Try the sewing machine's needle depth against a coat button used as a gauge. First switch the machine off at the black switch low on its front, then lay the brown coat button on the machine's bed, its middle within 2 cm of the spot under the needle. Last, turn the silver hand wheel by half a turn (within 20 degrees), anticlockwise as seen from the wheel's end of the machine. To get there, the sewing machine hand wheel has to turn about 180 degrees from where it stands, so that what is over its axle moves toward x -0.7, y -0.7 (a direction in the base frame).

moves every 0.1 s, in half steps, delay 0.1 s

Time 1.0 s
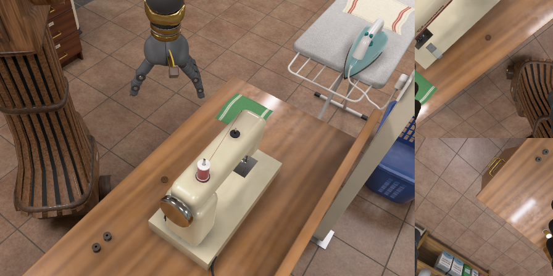C550 R382609333500600500599500516126t500425645i523574647m500574647r477574647e337580400 L487643406500600500401500484126t500576645i523426647m500426647r477426647e488574491

hold
Li500498499r500498499
Li500490495r500490495
Li500486493r500486493
Li500480489r500480489
Li500484491r500484491
Li500487491r500487491
Li500491492r500491492
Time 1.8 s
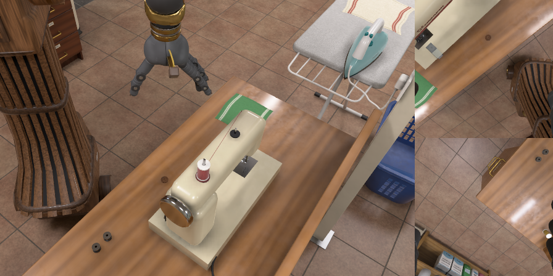C550 R382609333500600500599500516126t500425645i523574647m500574647r477574647e337580400 L487643406500600500401500484126t500576645i523405635m500426647r477405635e488574491

hold
hold
R500494500e500494500 L500494500
R500480500e500480500 L500480500i500499500r500499500e500480500
R499464501e500464500 L499464501e500466500
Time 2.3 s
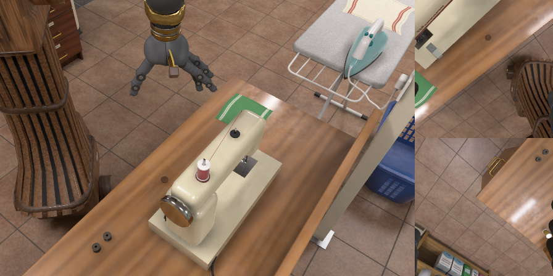C550 R382608332500600500599500516126t500425645i523574647m500574647r477574647e338578400 L488642406500600500401500484126t500576645i523398629m500426647r477398629e488572491

R499452501e500466497 L499452501e499456501
R499448501e502466496 L499448501e497452500
R500454500e500460500 L499454501e500456500
R500464500e500450503 L500466500e503464500
R500480500e500466503 L500482500e503480500
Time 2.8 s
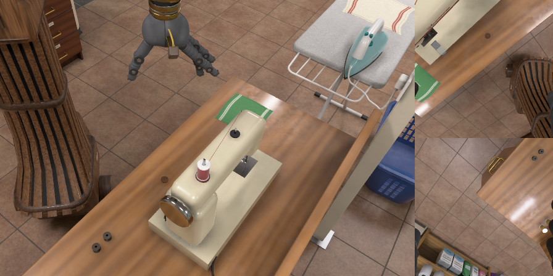C550 R382596333500600500599500516126t500425645i523574647m500574647r477574647e337566400 L487630406500600500401500484126t500576645i523398629m500426647r477398629e488560491

L501494501
hold
hold
hold
hold
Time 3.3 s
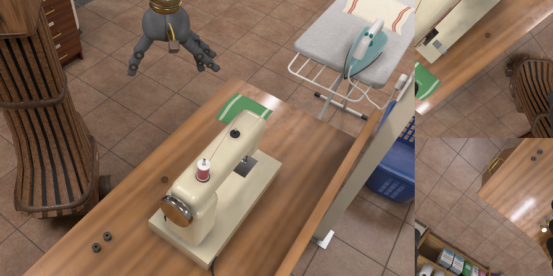C550 R382594333500600500599500516126t500425645i523574647m500574647r477574647e337565400 L488628406500600500401500484126t500576645i523398629m500426647r477398629e488559491

L499500501
L499502499499500501500
R500500500 L496506496497498503500
L493512493497498506500
L489518491494498508500
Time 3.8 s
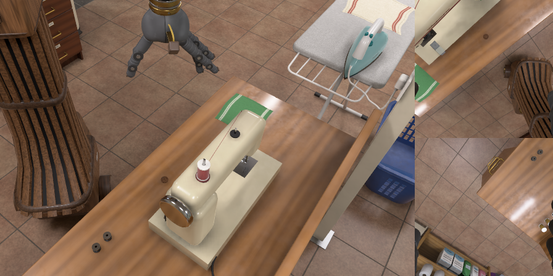C550 R382594333500600500599500516126t500425645i523574647m500574647r477574647e337565400 L487630405498600498401497483126t500576645i523398629m500426647r477398629e489561491

L486520488494496511500
L484524485492494512500
L482528484491492514500
L478532482491492517500
L473536479488492519500
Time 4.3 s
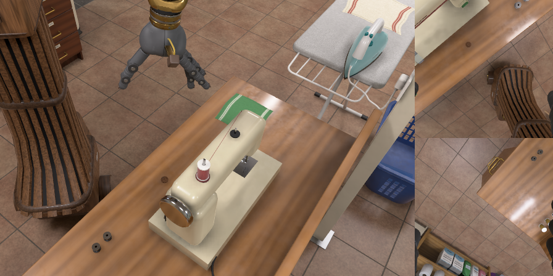C550 R382594333500600500599500516126t500425645i523574647m500574647r477574647e337565400 L482638400485598490404483478126t500576645i523398629m500426647r477398629e492568491

L470538476488488522500
L467536476486486523500
L466538474486486526500
L463538471486484526500
L462536470486482529500
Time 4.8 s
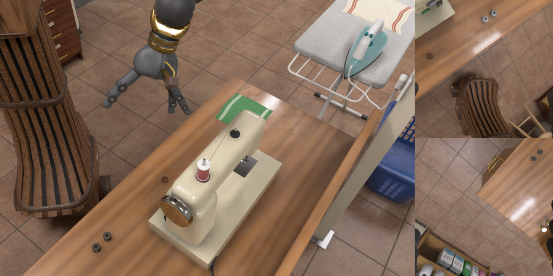C550 R382594333500600500599500516126t500425645i523574647m500574647r477574647e337565400 L472648393466590474414459470126t500576645i523398629m500426647r477398629e497584492

L458534468486480532500
L458532468487478533500
L458530468487478536500
L458528468487476536500
L461526468488472538500
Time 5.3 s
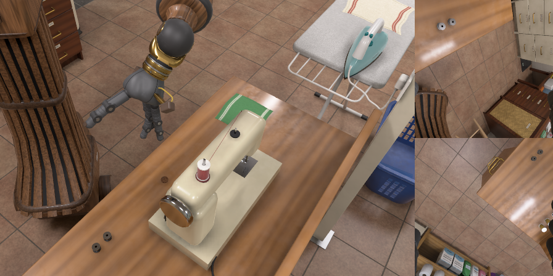C550 R382594333500600500599500516126t500425645i523574647m500574647r477574647e337565400 L460657383446571454440430461126t500576645i523398629m500426647r477398629e498604495

L463524468488472540500
L466522469489470542500
L469518471492468542500
L473516473493468544500
L477516475493468544500
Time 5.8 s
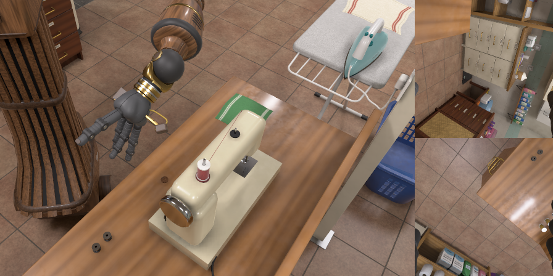C550 R382594333500600500599500516126t500425645i523574647m500574647r477574647e337565400 L452662375440545434481412457126t500576645i523398629m500426647r477398629e495623498

L483516478495466545500
L488516481496466547500
L492518483496464547500
L498518486498464545500
L500520492500466545500
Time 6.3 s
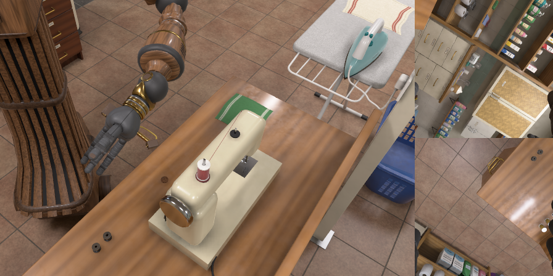C550 R382594333500600500599500516126t500425645i523574647m500574647r477574647e337565400 L449667368454514412540415466126t500576645i523398629m500426647r477398629e481650505

L503524494500466545500
L507528496500464545500
L508530500502466544500
L510530505503468543500
L511534509502468541500
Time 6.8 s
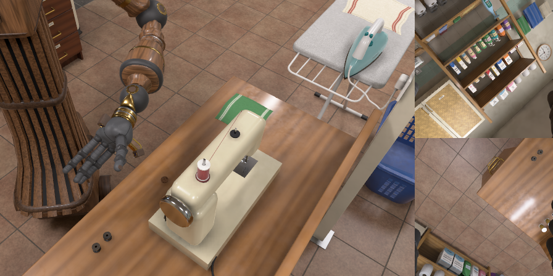C550 R382594333500600500599500516126t500425645i523574647m500574647r477574647e337565400 L451674367480502402577439483126t500576645i523398629m500426647r477398629e468664509

L511536512504468540500
L509538516504468540500
L508540517504470537500
L506540519505472536500
L505540520504472534500
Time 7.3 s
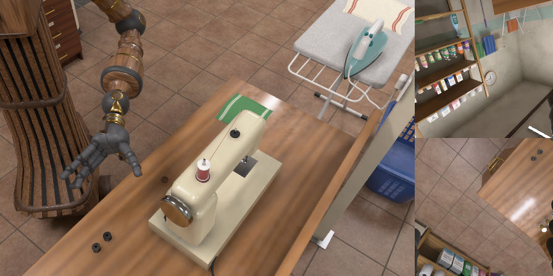C550 R382594333500600500599500516126t500425645i523574647m500574647r477574647e337565400 L454685371512504401597476511126t500576645i523398629m500426647r477398629e447677515

L503540521504474531500
L502538523504476529500
L499534523504478529500
L497532521504480526500
L497532521504482523500
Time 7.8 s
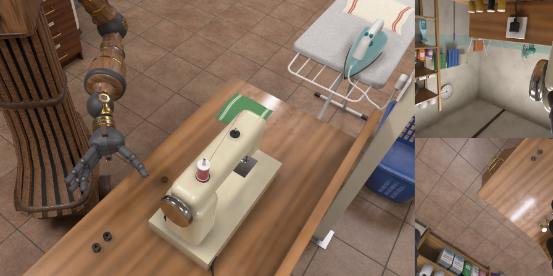C550 R382594333500600500599500516126t500425645i523574647m500574647r477574647e337565400 L455695377530512406595501531126t500576645i523398629m500426647r477398629e434681517

L496528520505484520500
L496524517503486516500
L496522514502488514500
L495518512502490511500
L497512511502492509500
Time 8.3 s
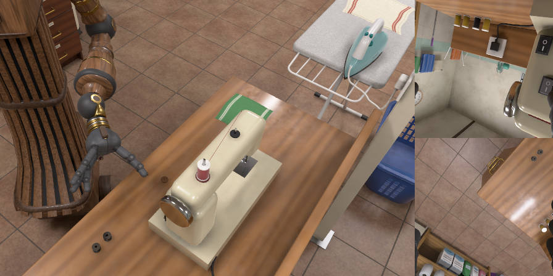C550 R382594333500600500599500516126t500425645i523574647m500574647r477574647e337565400 L454703382540521411588516544126t500576645i523398629m500426647r477398629e424683519

L498508507501494507500
L498504504
hold
L500500500
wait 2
L504508486504494504500
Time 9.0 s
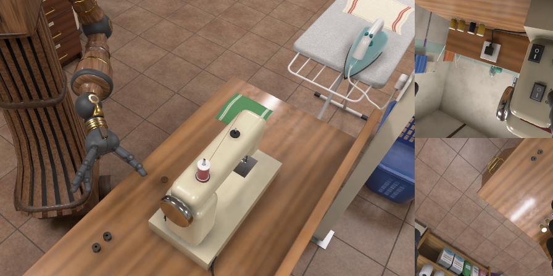C550 R382594333500600500599500516126t500425645i523574647m500574647r477574647e337565400 L454705383543523413586519547126t500576645i523398629m500426647r477398629e421684519

L510518469508488509500
R500500500 L519532443516484515500
L527542422524480521500
L530540419527480521500
L532532431525484518500
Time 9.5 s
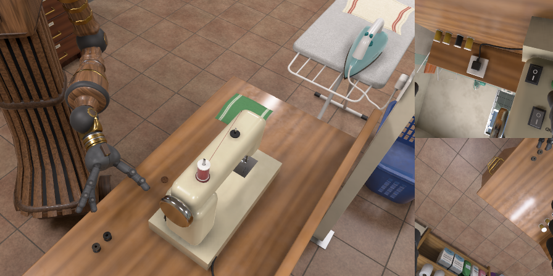C550 R382594333500600500599500516126t500425645i523574647m500574647r477574647e337565400 L459713369550541424576522562126t500576645i523398629m500426647r477398629e419689495

L535522449515490511500
L537512467507496505500
L532504479
L528500483
L525500483
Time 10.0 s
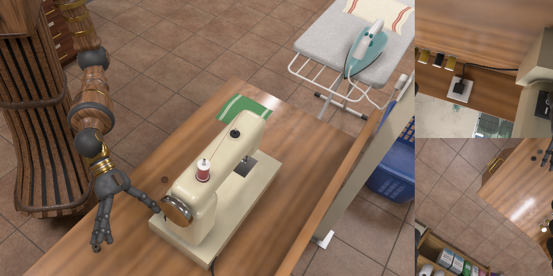C550 R382594333500600500599500516126t500425645i523574647m500574647r477574647e337565400 L468718358551552432570521568126t500576645i523398629m500426647r477398629e426688482

L522500483
L515498487
L512496492
hold
hold
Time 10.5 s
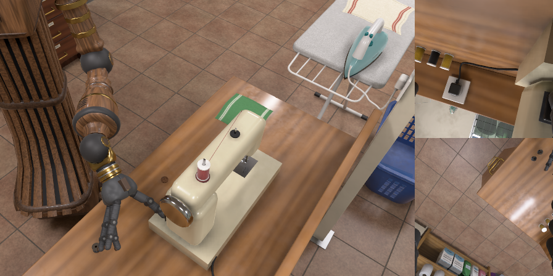C550 R381594333500600500599500516126t500425645i523574647m500574647r477574647e337565400 L472718355552553433568521570126t500577645i523398629m500426647r477398629e428688479

hold
L497496503t500491500m500509500
L487496512t500488500m500512500
L472496523t500488500m500511500
L463492533501504499500t500490499m500511499
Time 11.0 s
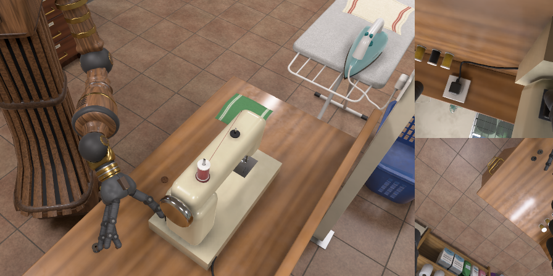C550 R382594332500600500599500516126t500425645i523574647m500574647r477574647e337565400 L470718357552552432569521569114t500567645i523398629m500436647r477398629e425688482

L472496541506504503500t500492500m500511500
L489502548510504508500t500493500m500511500
L506508548514504509500t500494500m500512500
L517514546518506511500t500493500m500512497
L522514545519506512500t500493500m500512493
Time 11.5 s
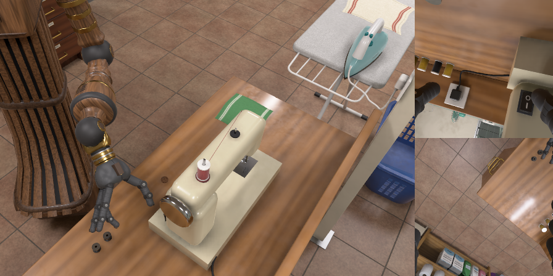C550 R382594333500600500599500516126t500425645i523574647m500574647r477574647e337564400 L466718369546561435571519568088t500557645i523398629m500451647r477398629e431687492

L519514545518506511500t500492500m500513487
L517512546519506510500t500491500m500512487
L517512546519506510500t500491496m500511490
L519512545517506509500t500490493m500503495
L520512546518504508500t500491490m500502498
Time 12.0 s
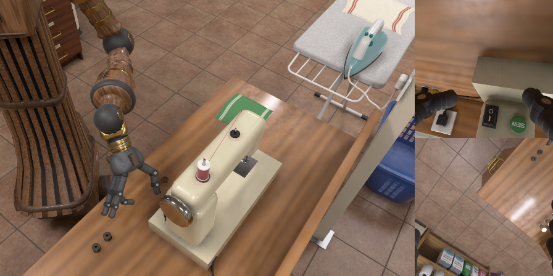C550 R382594333500600500599500516126t500425645i523574647m500574647r477574647e337564400 L471722381537574444573514567060t500547645i523398629m500470632r477398629e443682499

L520512546519504509500t500489487m500503500
L517512546519504509500t500489489m500503500
L517510546518504508500t500491493
L517510546519504510500t500499502m500503499
L519508545519506510500t500499503i500502502m500511496r500502502
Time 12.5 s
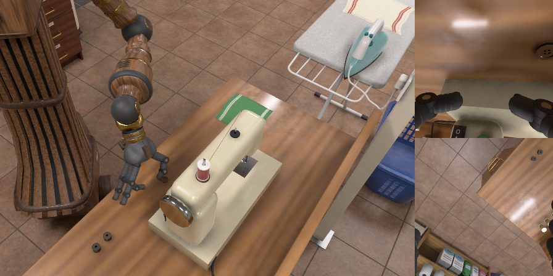C550 R382594333500600500599500516126t500425645i523574647m500574647r477574647e337565400 L476726394528586457575509566040t500531630i523398629m500473631r477398629e458673505

L517508546519506509500t500501499i500500499m500500501r500500499
L516508542518504508500t500499497m500498501
L514506536517502507500
L509504525511502506500t500497499m500500499
L505502514506502503500m500499500
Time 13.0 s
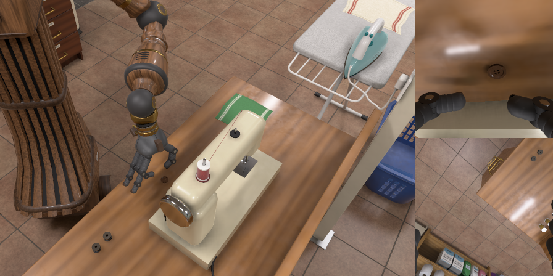C550 R382594333500600500599500516126t500425645i523574647m500574647r477574647e337565400 L480729407518594472577504563038t500530629i523401633m500475630r477401633e470662508

L502500509
Li500496496r500496496
hold
hold
L503512494506500503500
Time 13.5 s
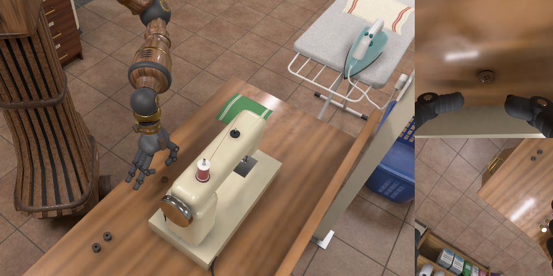C550 R382594333500600500599500516126t500425645i523574647m500574647r477574647e337565400 L481729408517595473578504563036t500528629i523402633m500475630r477402633e471661509

L508526490511500506500i500496496r500496496
L509534489512500505500
L508536490511500503500
L503530492508500503500r500494494
L503522494i500496496
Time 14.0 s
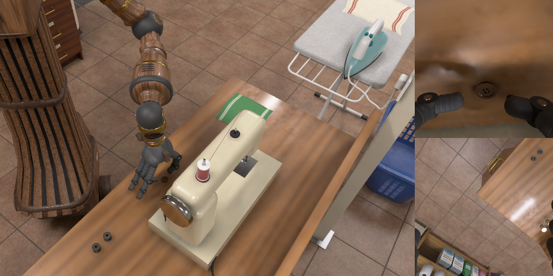C550 R382594332500600500599500516126t500425645i523574647m500574647r477574647e337565400 L482737406513598483577501563036t500528629i523402633m500474630r477402633e465668502

L501514499
L501508499i500496497r500496496
hold
Li500496497
L500502500i500497497
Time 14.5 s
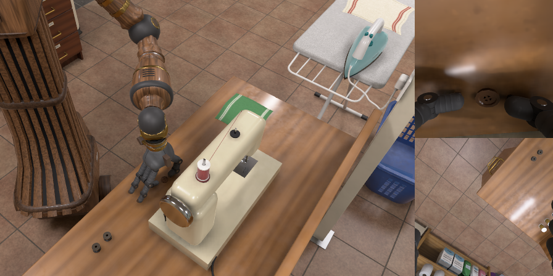C550 R382594333500600500599500516126t500425645i523574647m500574647r477574647e337565400 L483740405512598483578502563036t500528629i523399630m500474630r477401633e463671499

Li500497497
Lt500496500i500499499m500504500r500496496
Lt500488500m500512500
Li500501501
Lt500490500m500511500
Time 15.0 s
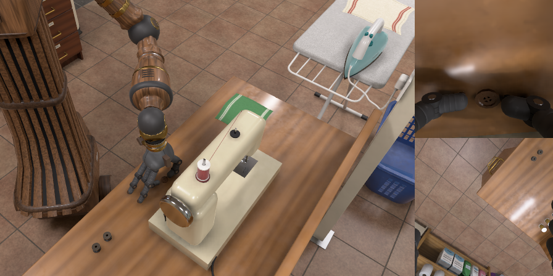C550 R382594333500600500599500516126t500425645i523574647m500574647r477574647e337565400 L483740405512598483577501563020t500521629i523396628m500483631r477402633e463671499

Lt500493500m500505500
Lt500504499m500502499r500496496
Lt500503498i500504504m500505497r500498498
Li500506505r500502501
Lt500498498i500506505m500506498r500503503
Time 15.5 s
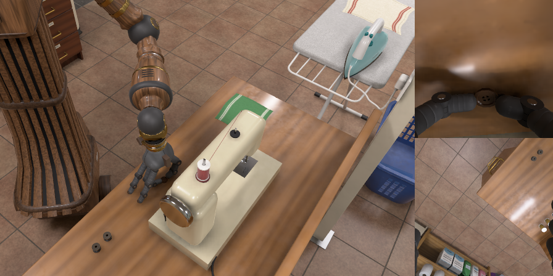C550 R382594333500600500599500516126t500425645i523574647m500574647r477574647e337565400 L483740405512598483577501563016t500521629i523398630m500487630r477404635e463671499

Li500506505r500503502
Lt500496499i500506505r500502501
L501498501t500495499i500506505r500502501
L501492501i500506505r500505503
L500484503i500506505m500505498r500506504
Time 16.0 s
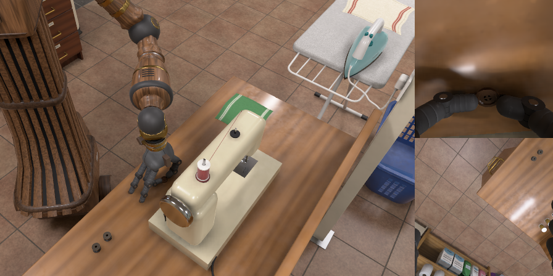C550 R382594333500600500599500516126t500425645i523574647m500574647r477574647e337565400 L483739405512598483577502563016t500520629i523401632m500487631r477408638e463671499

L498476504497500497500t500496498i500506505r500506504
L495468510493500495500i500507505r500505503
L491464514490500495500i500505503
L491468514488500495500t500497498i500501501m500504498r500501500
L492474512490500495500t500498499i500500499r500498499
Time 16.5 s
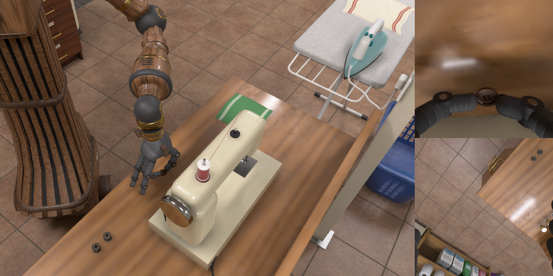C550 R382594333500600500599500516126t500425645i523574647m500574647r477574647e337565400 L482732408515596478577502563016t500520629i523410639m500487631r477415642e468666504

L495484507494500497500i500501500r500496497
Li500499499r500496497
Li500501500r500497498
hold
L501500501500498500500i500501500r500498499
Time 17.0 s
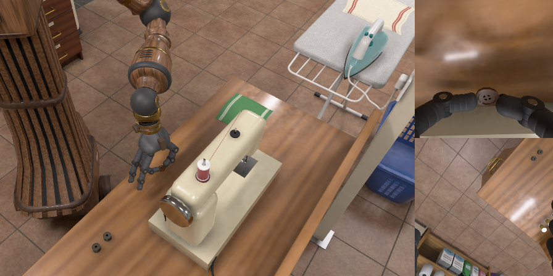C550 R382594333500600500599500516126t500425645i523574647m500574647r477574647e337565400 L481729408517595474578503563016t500520629i523411639m500487631r477411639e471661509

L511496506497492497500
L525492513493484493500
L547488522488472487500
L568484530484460482500
L583480535478452479500
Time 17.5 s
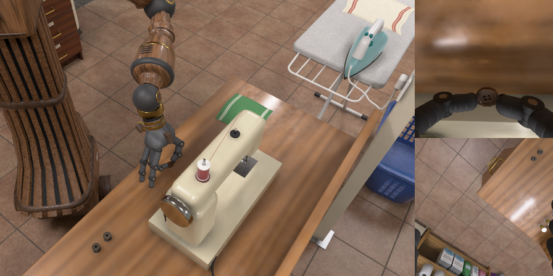C550 R382594333500600500599500516126t500425645i523574647m500574647r477574647e337565400 L489727412529591472566502575016t500520629i523410638m500487631r477410639e474656512

L591478539476452479500
L588478544476452479500
L586482544474452480500t500497498i500501501m500505498r500501501
L589494527475460485500t500496498i500502502m500506497r500502502
L590504508481470488500i500503502r500504503
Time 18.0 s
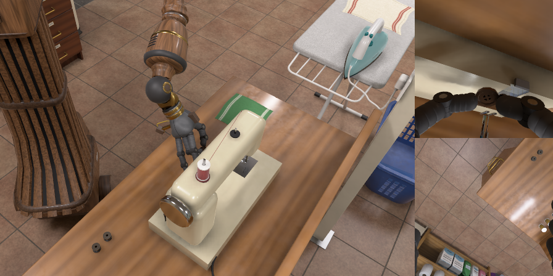C550 R382594333500600500599500516126t500425645i523574647m500574647r477574647e337565400 L517722424560575472525515596016t500520629i523411639m500487631r477410639e485638516

L576514491489484494500i500505503r500503502
L558518480i500505503r500501500
L544514480
L532510482i500503502r500501500
L528506486r500503502
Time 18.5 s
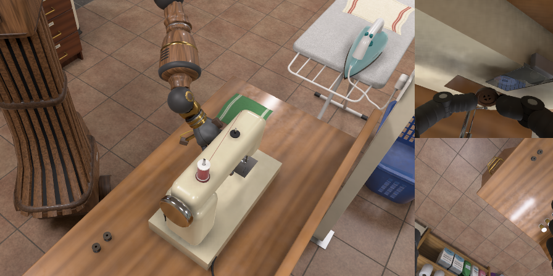C550 R382594333500600500599500516126t500425645i523574647m500574647r477574647e337565400 L532725420564572473518519596016t500520629i523416642m500487631r477413641e481646513

L525504489t500497499i500498499m500505498r500501501
L519500491i500495497r500498499
L512500495i500494497r500496498
L506500497i500495497r500496497
hold
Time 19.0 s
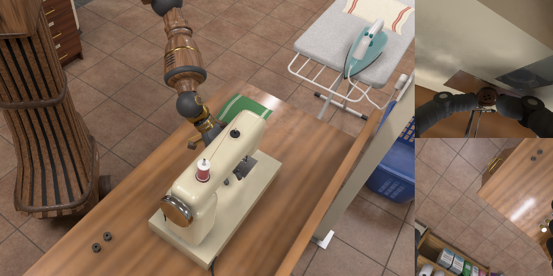C550 R382594333500600500599500516126t500425645i523574647m500574647r477574647e337565400 L538726417564572473519519596016t500520629i523411640m500487631r477411640e480650509

hold
hold
hold
Lt500498499i500499499m500503499
Lt500499500i500499500m500501500
Lt500501500i500501500m500499500
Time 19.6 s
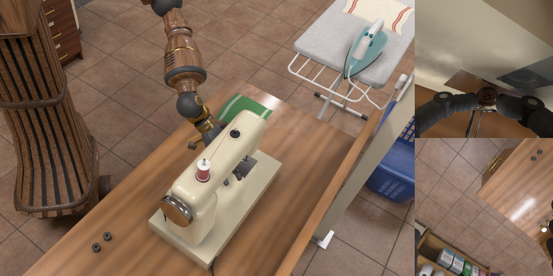C550 R382594333500600500599500516126t500425645i523574647m500574647r477574647e337565400 L538726417564572473519519596016t500520629i523410639m500487631r477410639e480650509

Lt500503500i500501501m500498500
Lt500504500m500496500
Lt500505500i500494496m500491500r500495497
Lt500502499i500491493m500493499r500491494
Li500490492r500490493
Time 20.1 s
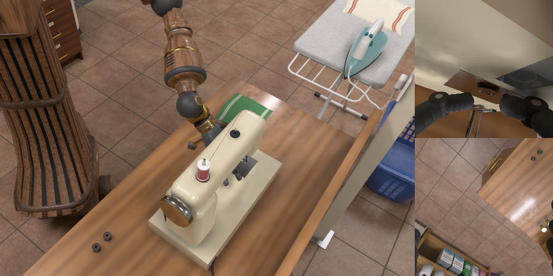C550 R382594333500600500599500516126t500425645i523574647m500574647r477574647e337565400 L538726417564572473519519596025t500524629i523408638m500481631r477408637e480650509

Li500492493r500492494
Li500494496r500495496
hold
hold
Lt500499501r500499499
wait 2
L494498503t500508500m500491500
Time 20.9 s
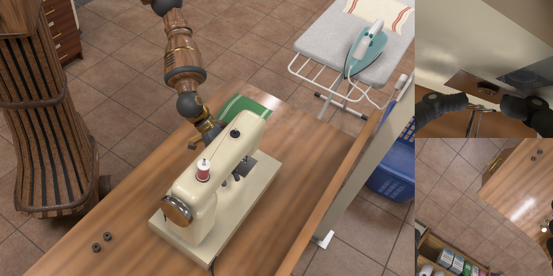C550 R382594333500600500599500516126t500425645i523574647m500574647r477574647e337565400 L538726417564572473519519596028t500524629i523398629m500478630r477399630e480650509

L488494508t500513505m500483509r500498498
L478488514t500519513m500478516
L469484520t500527515m500475514
L456474526t500527511m500478508
L443468532501498499500t500523505m500483502
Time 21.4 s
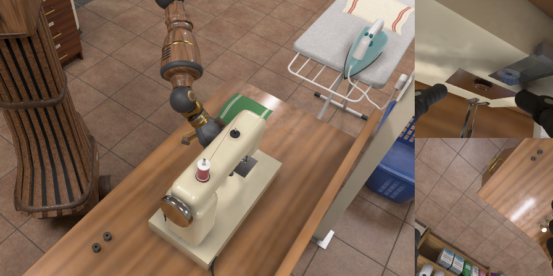C550 R382594333500600500599500516126t500425645i523574647m500574647r477574647e337565400 L532723421564572473519519596075t500544642i523398629m500452646r477399631e482645512

L428464527499498496500t500515501
L416462517497498494500t500507500
L411462500496496490500i500499500
L412460483492492488500
L418452469488488492500
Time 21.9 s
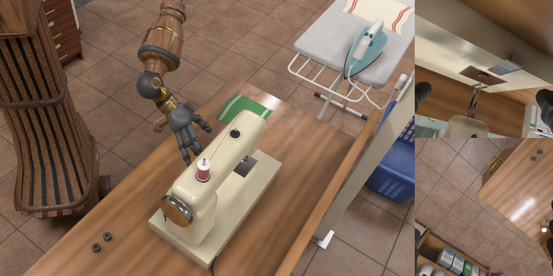C550 R382594333500600500599500516126t500425645i523574647m500574647r477574647e337565400 L510713424569567473517521596106t500563645i523397629m500439646r477399631e485637517

L428444459485484495500
L440436452483482499500
L449430449482482500500
L457426447480484502500
L463426444480484505500
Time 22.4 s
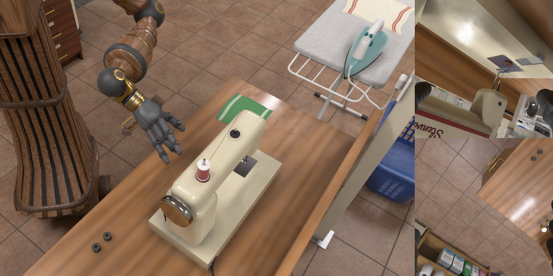C550 R382594333500600500599500516126t500425645i523574647m500574647r477574647e337565400 L491694410575561474501537593107t500564645i523399630m500439646r477399631e463668509

L471426440481484503500
L472428436481484503500
L477432429483482505500
L481438423486480505500
L489448416490478507500
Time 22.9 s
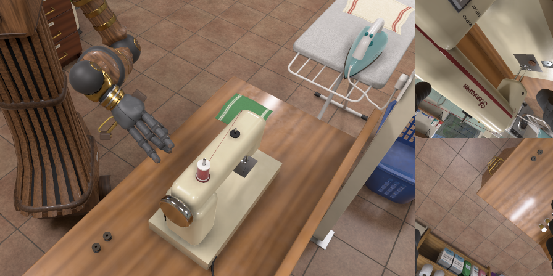C550 R382594333500600500599500516126t500425645i523574647m500574647r477574647e337565400 L485676394576561476486551585107t500564645i523399630m500439646r477399631e448681486

L496460409491476508500
L502474404495474510500
L506488403501472510500
L509502411507472510500
L508512425509474510500
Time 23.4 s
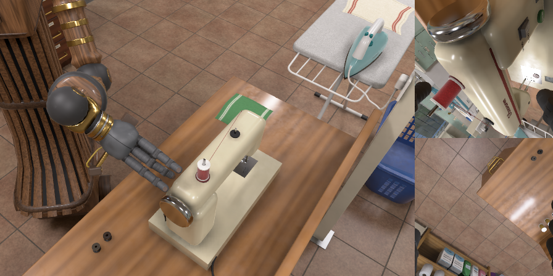C550 R382594332500600500599500516126t500425645i523574647m500574647r477574647e337565400 L485669366573568497457550576107t500564645i523399630m500439646r477399631e431673441

L509518435511476512500
L511520447509478510500
L512520457511480509500
L512522460511480509500
L512524468508482509500
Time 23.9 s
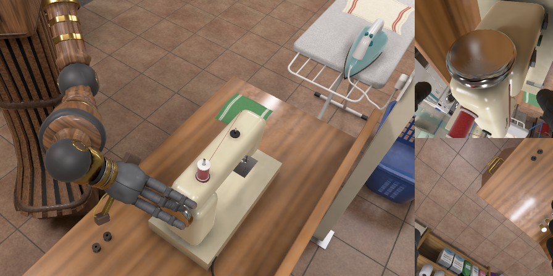C550 R382594333500600500599500516126t500425645i523574647m500574647r477574647e337565400 L488675351565574520437536568107t500564645i523399630m500439646r477399631e431655420

L514526479505482512500
L516528488505482512500
L517526492504482510500
L514526501501486507500
L512524508501490504500
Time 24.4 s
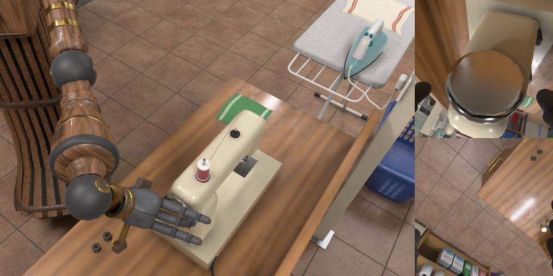C550 R382594333500600500599500516126t500425645i523574647m500574647r477574647e337565400 L492681348554577533424528559107t500564645i523399630m500439646r477399631e435639411

L510518508
L507508505
hold
hold
hold
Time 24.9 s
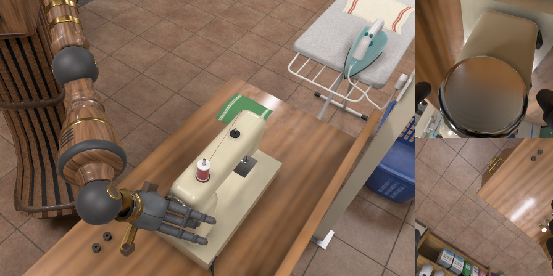C550 R382594333500600500599500516126t500425645i523574647m500574647r477574647e337565400 L494685349552578535422526557107t500564645i523399630m500439646r477399631e437636410

hold
Lt500494501i500497498m500507501
Lt500488502m500508501
Lt500488502m500508501
Lt500488502m500508501
Lt500488502m500508501
Lt500488501m500508500
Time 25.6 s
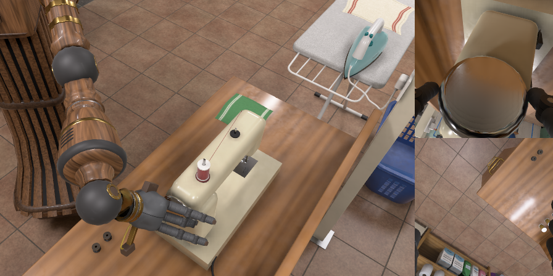C550 R382594333500600500599500516126t500425645i523574647m500574647r477574647e337565400 L494685349552578535422526557087t500553647i523397628m500448648r477399631e437636410

Lt500488501m500508500
Lt500488501
Lt500487501
hold
Lt500486500
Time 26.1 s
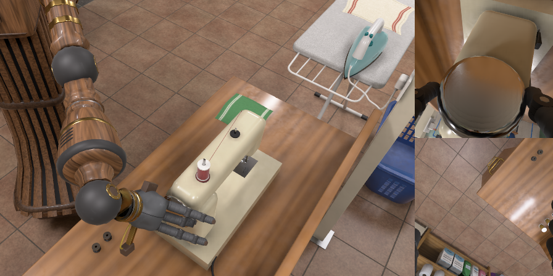C550 R382594333500600500599500516126t500425645i523574647m500574647r477574647e337565400 L493685349552578536422526556084t500550648i523396628m500448647r477399631e437636410

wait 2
L503500500495500494500
L503500500488500484500
L500502500480502472500
L499502501472502463500
L498502504467500454500
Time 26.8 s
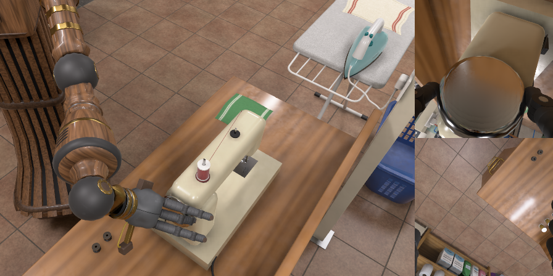C550 R382594333500600500599500516126t500425645i523574647m500574647r477574647e337565400 L493685349560574529425540553084t500550648i523396628m500448647r477399631e434646415

L498504504464500449500
L497504503463500447500
L499504501463500447500
L500504503462502446500
L500504503462502446500
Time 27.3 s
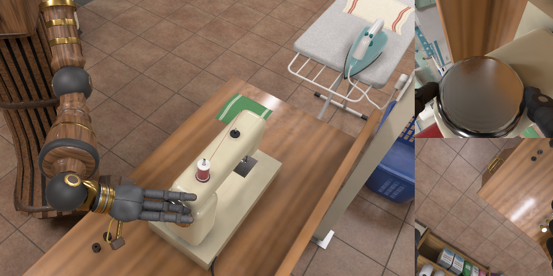C550 R382594333500600500599500516126t500425645i523574647m500574647r477574647e337565400 L493686350591541508459586529084t500550648i523396628m500448647r477399631e422669431

L500504500460500447500
L500504500462500448500
L501504501466502450500
L501502501471500456500
L501500501476500468500
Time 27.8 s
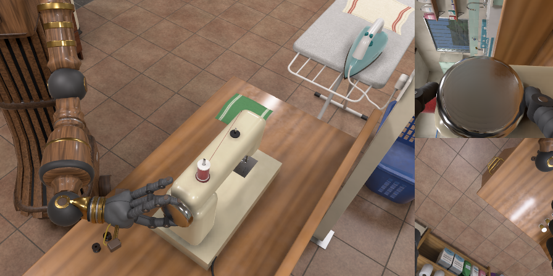C550 R382594333500600500599500516126t500425645i523574647m500574647r477574647e337565400 L492687350600499500501600499084t500550648i523396628m500448647r477399630e419670433

L501498501484500479500
L500496500493500490500
hold
L500494503499500499500
hold
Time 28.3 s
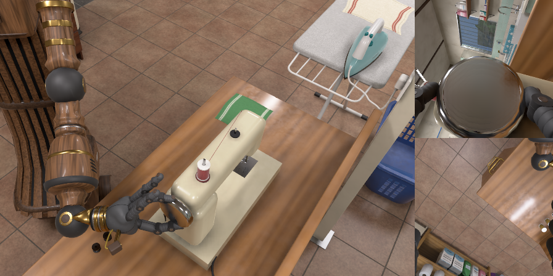C550 R382594332500600500599500516126t500425645i523574647m500574647r477574647e337565400 L493688350598482501519597486084t500550648i523396628m500448647r477399630e421666427

Lt500497500m500496500r500497498
Lt500512498m500493499
Lt500512498m500492499
L499498501t500512497m500493499
Lt500512497m500497500
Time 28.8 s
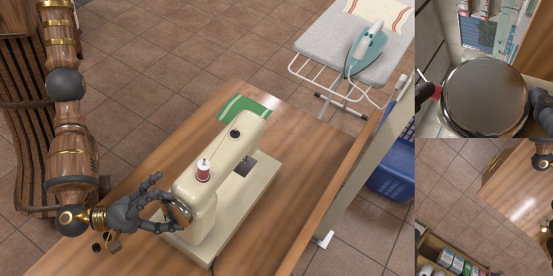C550 R382594333500600500599500516126t500425645i523574647m500574647r477574647e337565400 L493687350598481502519597486101t500560647i523396628m500441647r477397628e421665427

Lm500498500
Lt500506499m500498500
hold
Lt500499500
Lt500497500
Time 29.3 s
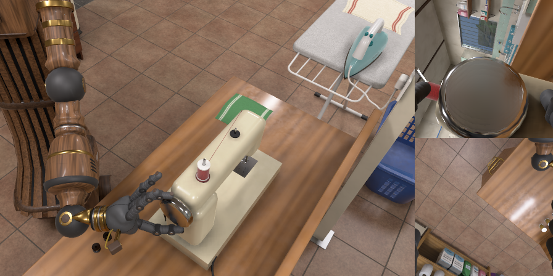C550 R382594333500600500599500516126t500425645i523574647m500574647r477574647e337565400 L493687350598481502519597486112t500567645i523396628m500438647r477396628e421665427

hold
hold
L500498500507500507500
L499496501513500518500
L500494503521500529500
L500492503529500538500
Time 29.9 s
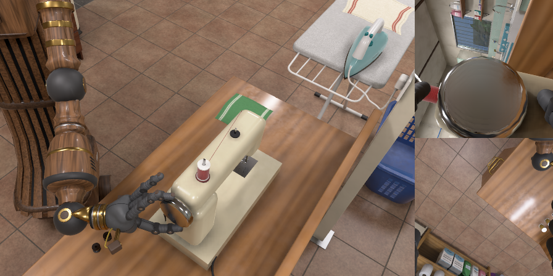C550 R382594332500600500599500516126t500425645i523574647m500574647r477574647e337565400 L493687350600491501509599493109t500564645i523396628m500438647r477396628e420670432

L500492500533500546500
L501492499537500550500
L501492499538500552500
L501492499538500552500
L503492497538500552500
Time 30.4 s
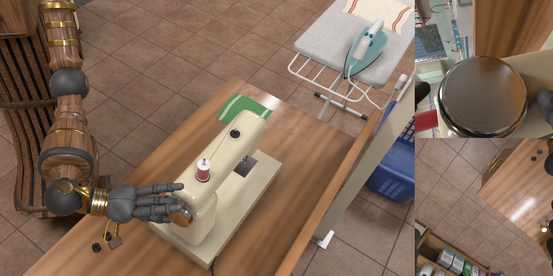C550 R382594333500600500599500516126t500425645i523574647m500574647r477574647e337565400 L493686350593536505464590526109t500564645i523396628m500438647r477396628e423668430

L506492497538500552500
L506492497536500551500
L504494496536498551500
L504496496534498547500
L503496497529500541500
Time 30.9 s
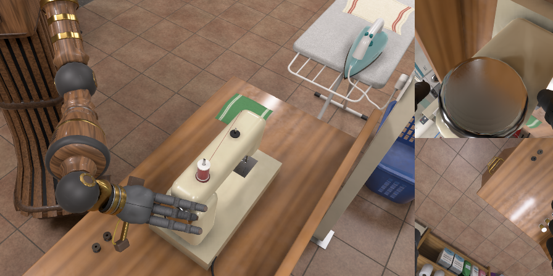C550 R382594333500600500599500516126t500425645i523574647m500574647r477574647e337565400 L493685349566571525429549551109t500564645i523396628m500438647r477396628e433648416

L503496500521500529500
L501496499512500516500
L500498500505500509500
hold
hold
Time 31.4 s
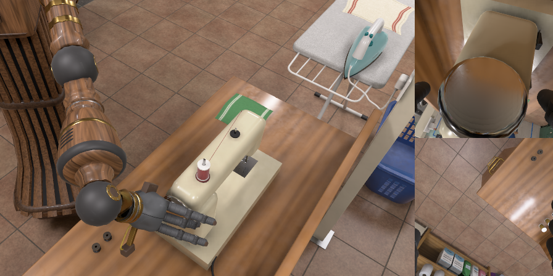C550 R382594333500600500599500516126t500425645i523574647m500574647r477574647e337565400 L493685349551578536422525557109t500564645i523396628m500438647r477396628e437635410

Lt500496500m500505500
Lt500488503m500508502
Lt500488503m500508502
Lt500488502m500508501
Lt500488502m500508501
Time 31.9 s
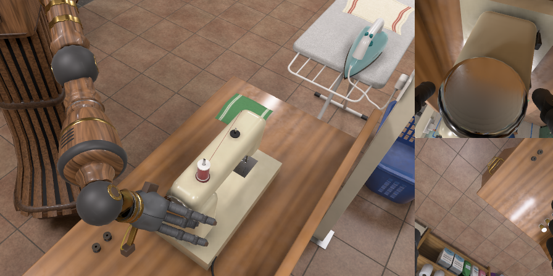C550 R382594333500600500599500516126t500425645i523574647m500574647r477574647e337565400 L494685349551578536422526556093t500556647i523396628m500445648r477396628e437635410

Lt500488501m500508500
Lt500488501m500508501
Lt500488501m500508501
Lt500488501
Lt500487500
Lt500487500m500509500
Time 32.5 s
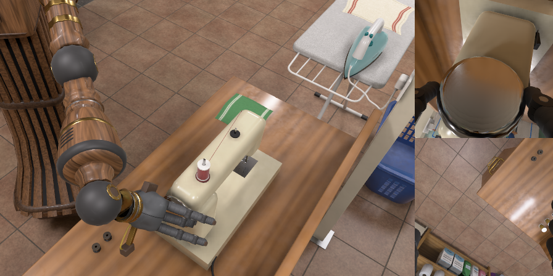C550 R382594333500600500599500516126t500425645i523574647m500574647r477574647e337565400 L493685349551578536421525556084t500549648i523396628m500448648r477396628e437635410

Lt500486500
L503500500499500499500
L503500500493500493500
L503500500488502484500
L501500501480502472500
L500502503474500462500
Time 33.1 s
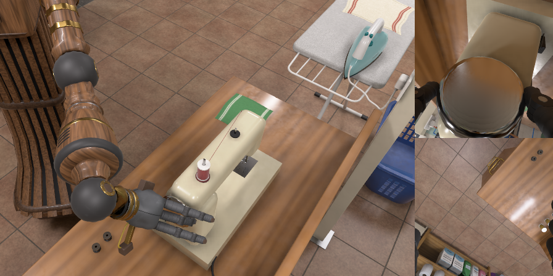C550 R382594333500600500599500516126t500425645i523574647m500574647r477574647e337565400 L493685349558576531424536554084t500549648i523396628m500448648r477396628e435641413

L498502504467500454500
L498502504463500450500
L498504504463500447500
L500504503462502446500
L500504503462502446500
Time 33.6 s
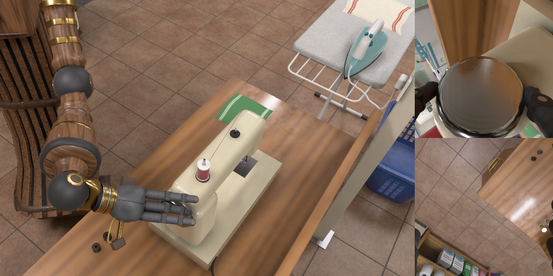C550 R382594333500600500599500516126t500425645i523574647m500574647r477574647e337565400 L492686350586550510450579535084t500549648i523396628m500448648r477396628e426663426

L500502503462500446500
L501504501462500446500
L501504501463500447500
L501502501466500450500
L501502501468500456500
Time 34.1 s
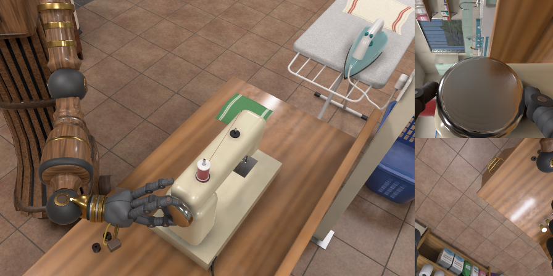C550 R382594332500600500599500516126t500425645i523574647m500574647r477574647e337565400 L492687350600499501501600499084t500549648i523396628m500448648r477396628e419670432

L501500501476500468500
L501498501487500479500
L500496503493500490500
L500494503
L500494503500500497500
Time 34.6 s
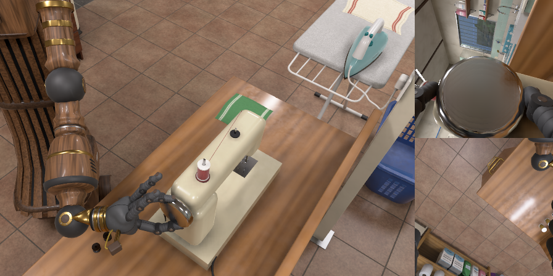C550 R382594332500600500599500516126t500425645i523574647m500574647r477574647e337565400 L493688350598482502518597486084t500549648i523396628m500447648r477396628e420666427

hold
Lt500497500m500497500
Lt500512498m500494500
Lt500512498m500493499
Lt500512497m500494499
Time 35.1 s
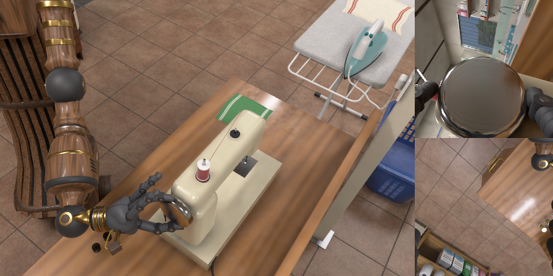C550 R382594333500600500599500516126t500425645i523574647m500574647r477574647e337565400 L493687350598481502519597486095t500556647i523396628m500443648r477396628e421665427

Lt500512497m500495500
Lt500510498m500496500
Lt500506499
Lm500499499
Lt500499500
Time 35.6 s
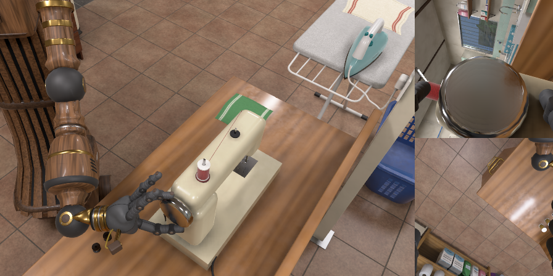C550 R382594332500600500599500516126t500425645i523574647m500574647r477574647e337565400 L493687350598481502519597487111t500567645i523396628m500438648r477396628e421665427

Lt500498500
hold
Lt500498500
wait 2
L492500500
L482502500
L463504498
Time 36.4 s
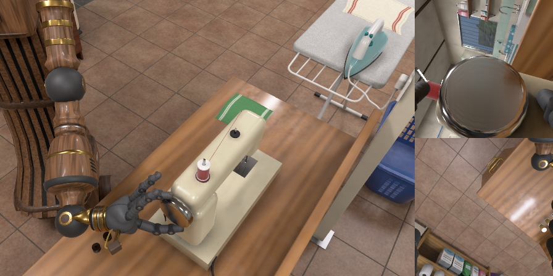C550 R382594333500600500599500516126t500425645i523574647m500574647r477574647e337565400 L491687350598481502519597487109t500564645i523396628m500438647r477396628e420666427

L445506496499502501500
L432508496
L428508498499502501500
L432508496500502503500
L441506497500502503500
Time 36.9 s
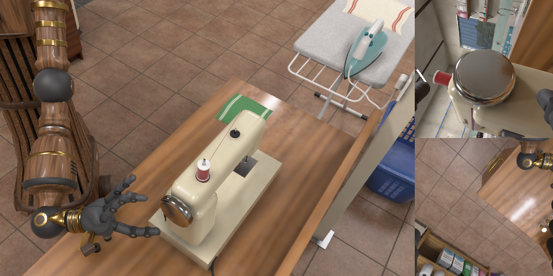C550 R382594333500600500599500516126t500425645i523574647m500574647r477574647e337565400 L475690349598483500517597485109t500564645i523396628m500438647r477396628e410667428

L456504496
L473502497
L486500499
L496500501
hold
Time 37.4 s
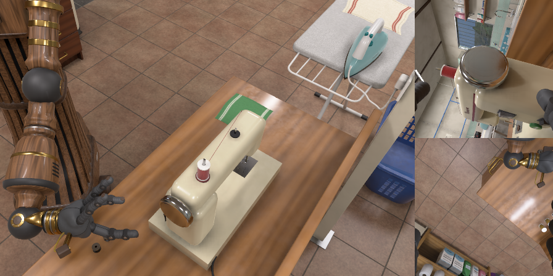C550 R382594333500600500599500516126t500425645i523574647m500574647r477574647e337565400 L466691348599483500516598485109t500564645i523396628m500438647r477396628e406667427

hold
hold
hold
hold
hold
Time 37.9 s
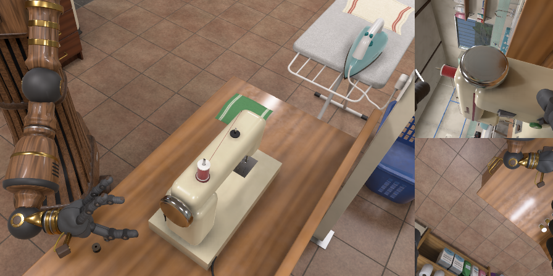C550 R382594333500600500599500516126t500425645i523574647m500574647r477574647e337565400 L466691348599483500516598485109t500564645i523396628m500438647r477396628e406667427

hold
hold
hold
hold
hold
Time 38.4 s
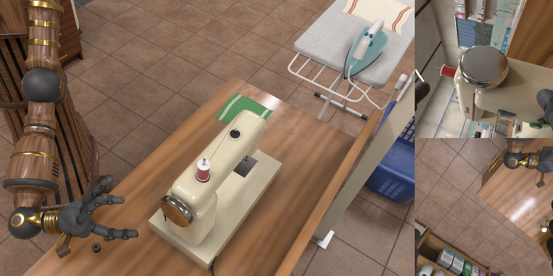C550 R382594333500600500599500516126t500425645i523574647m500574647r477574647e337565400 L466691348599483500516598485109t500564645i523396628m500438647r477396628e406667427

done
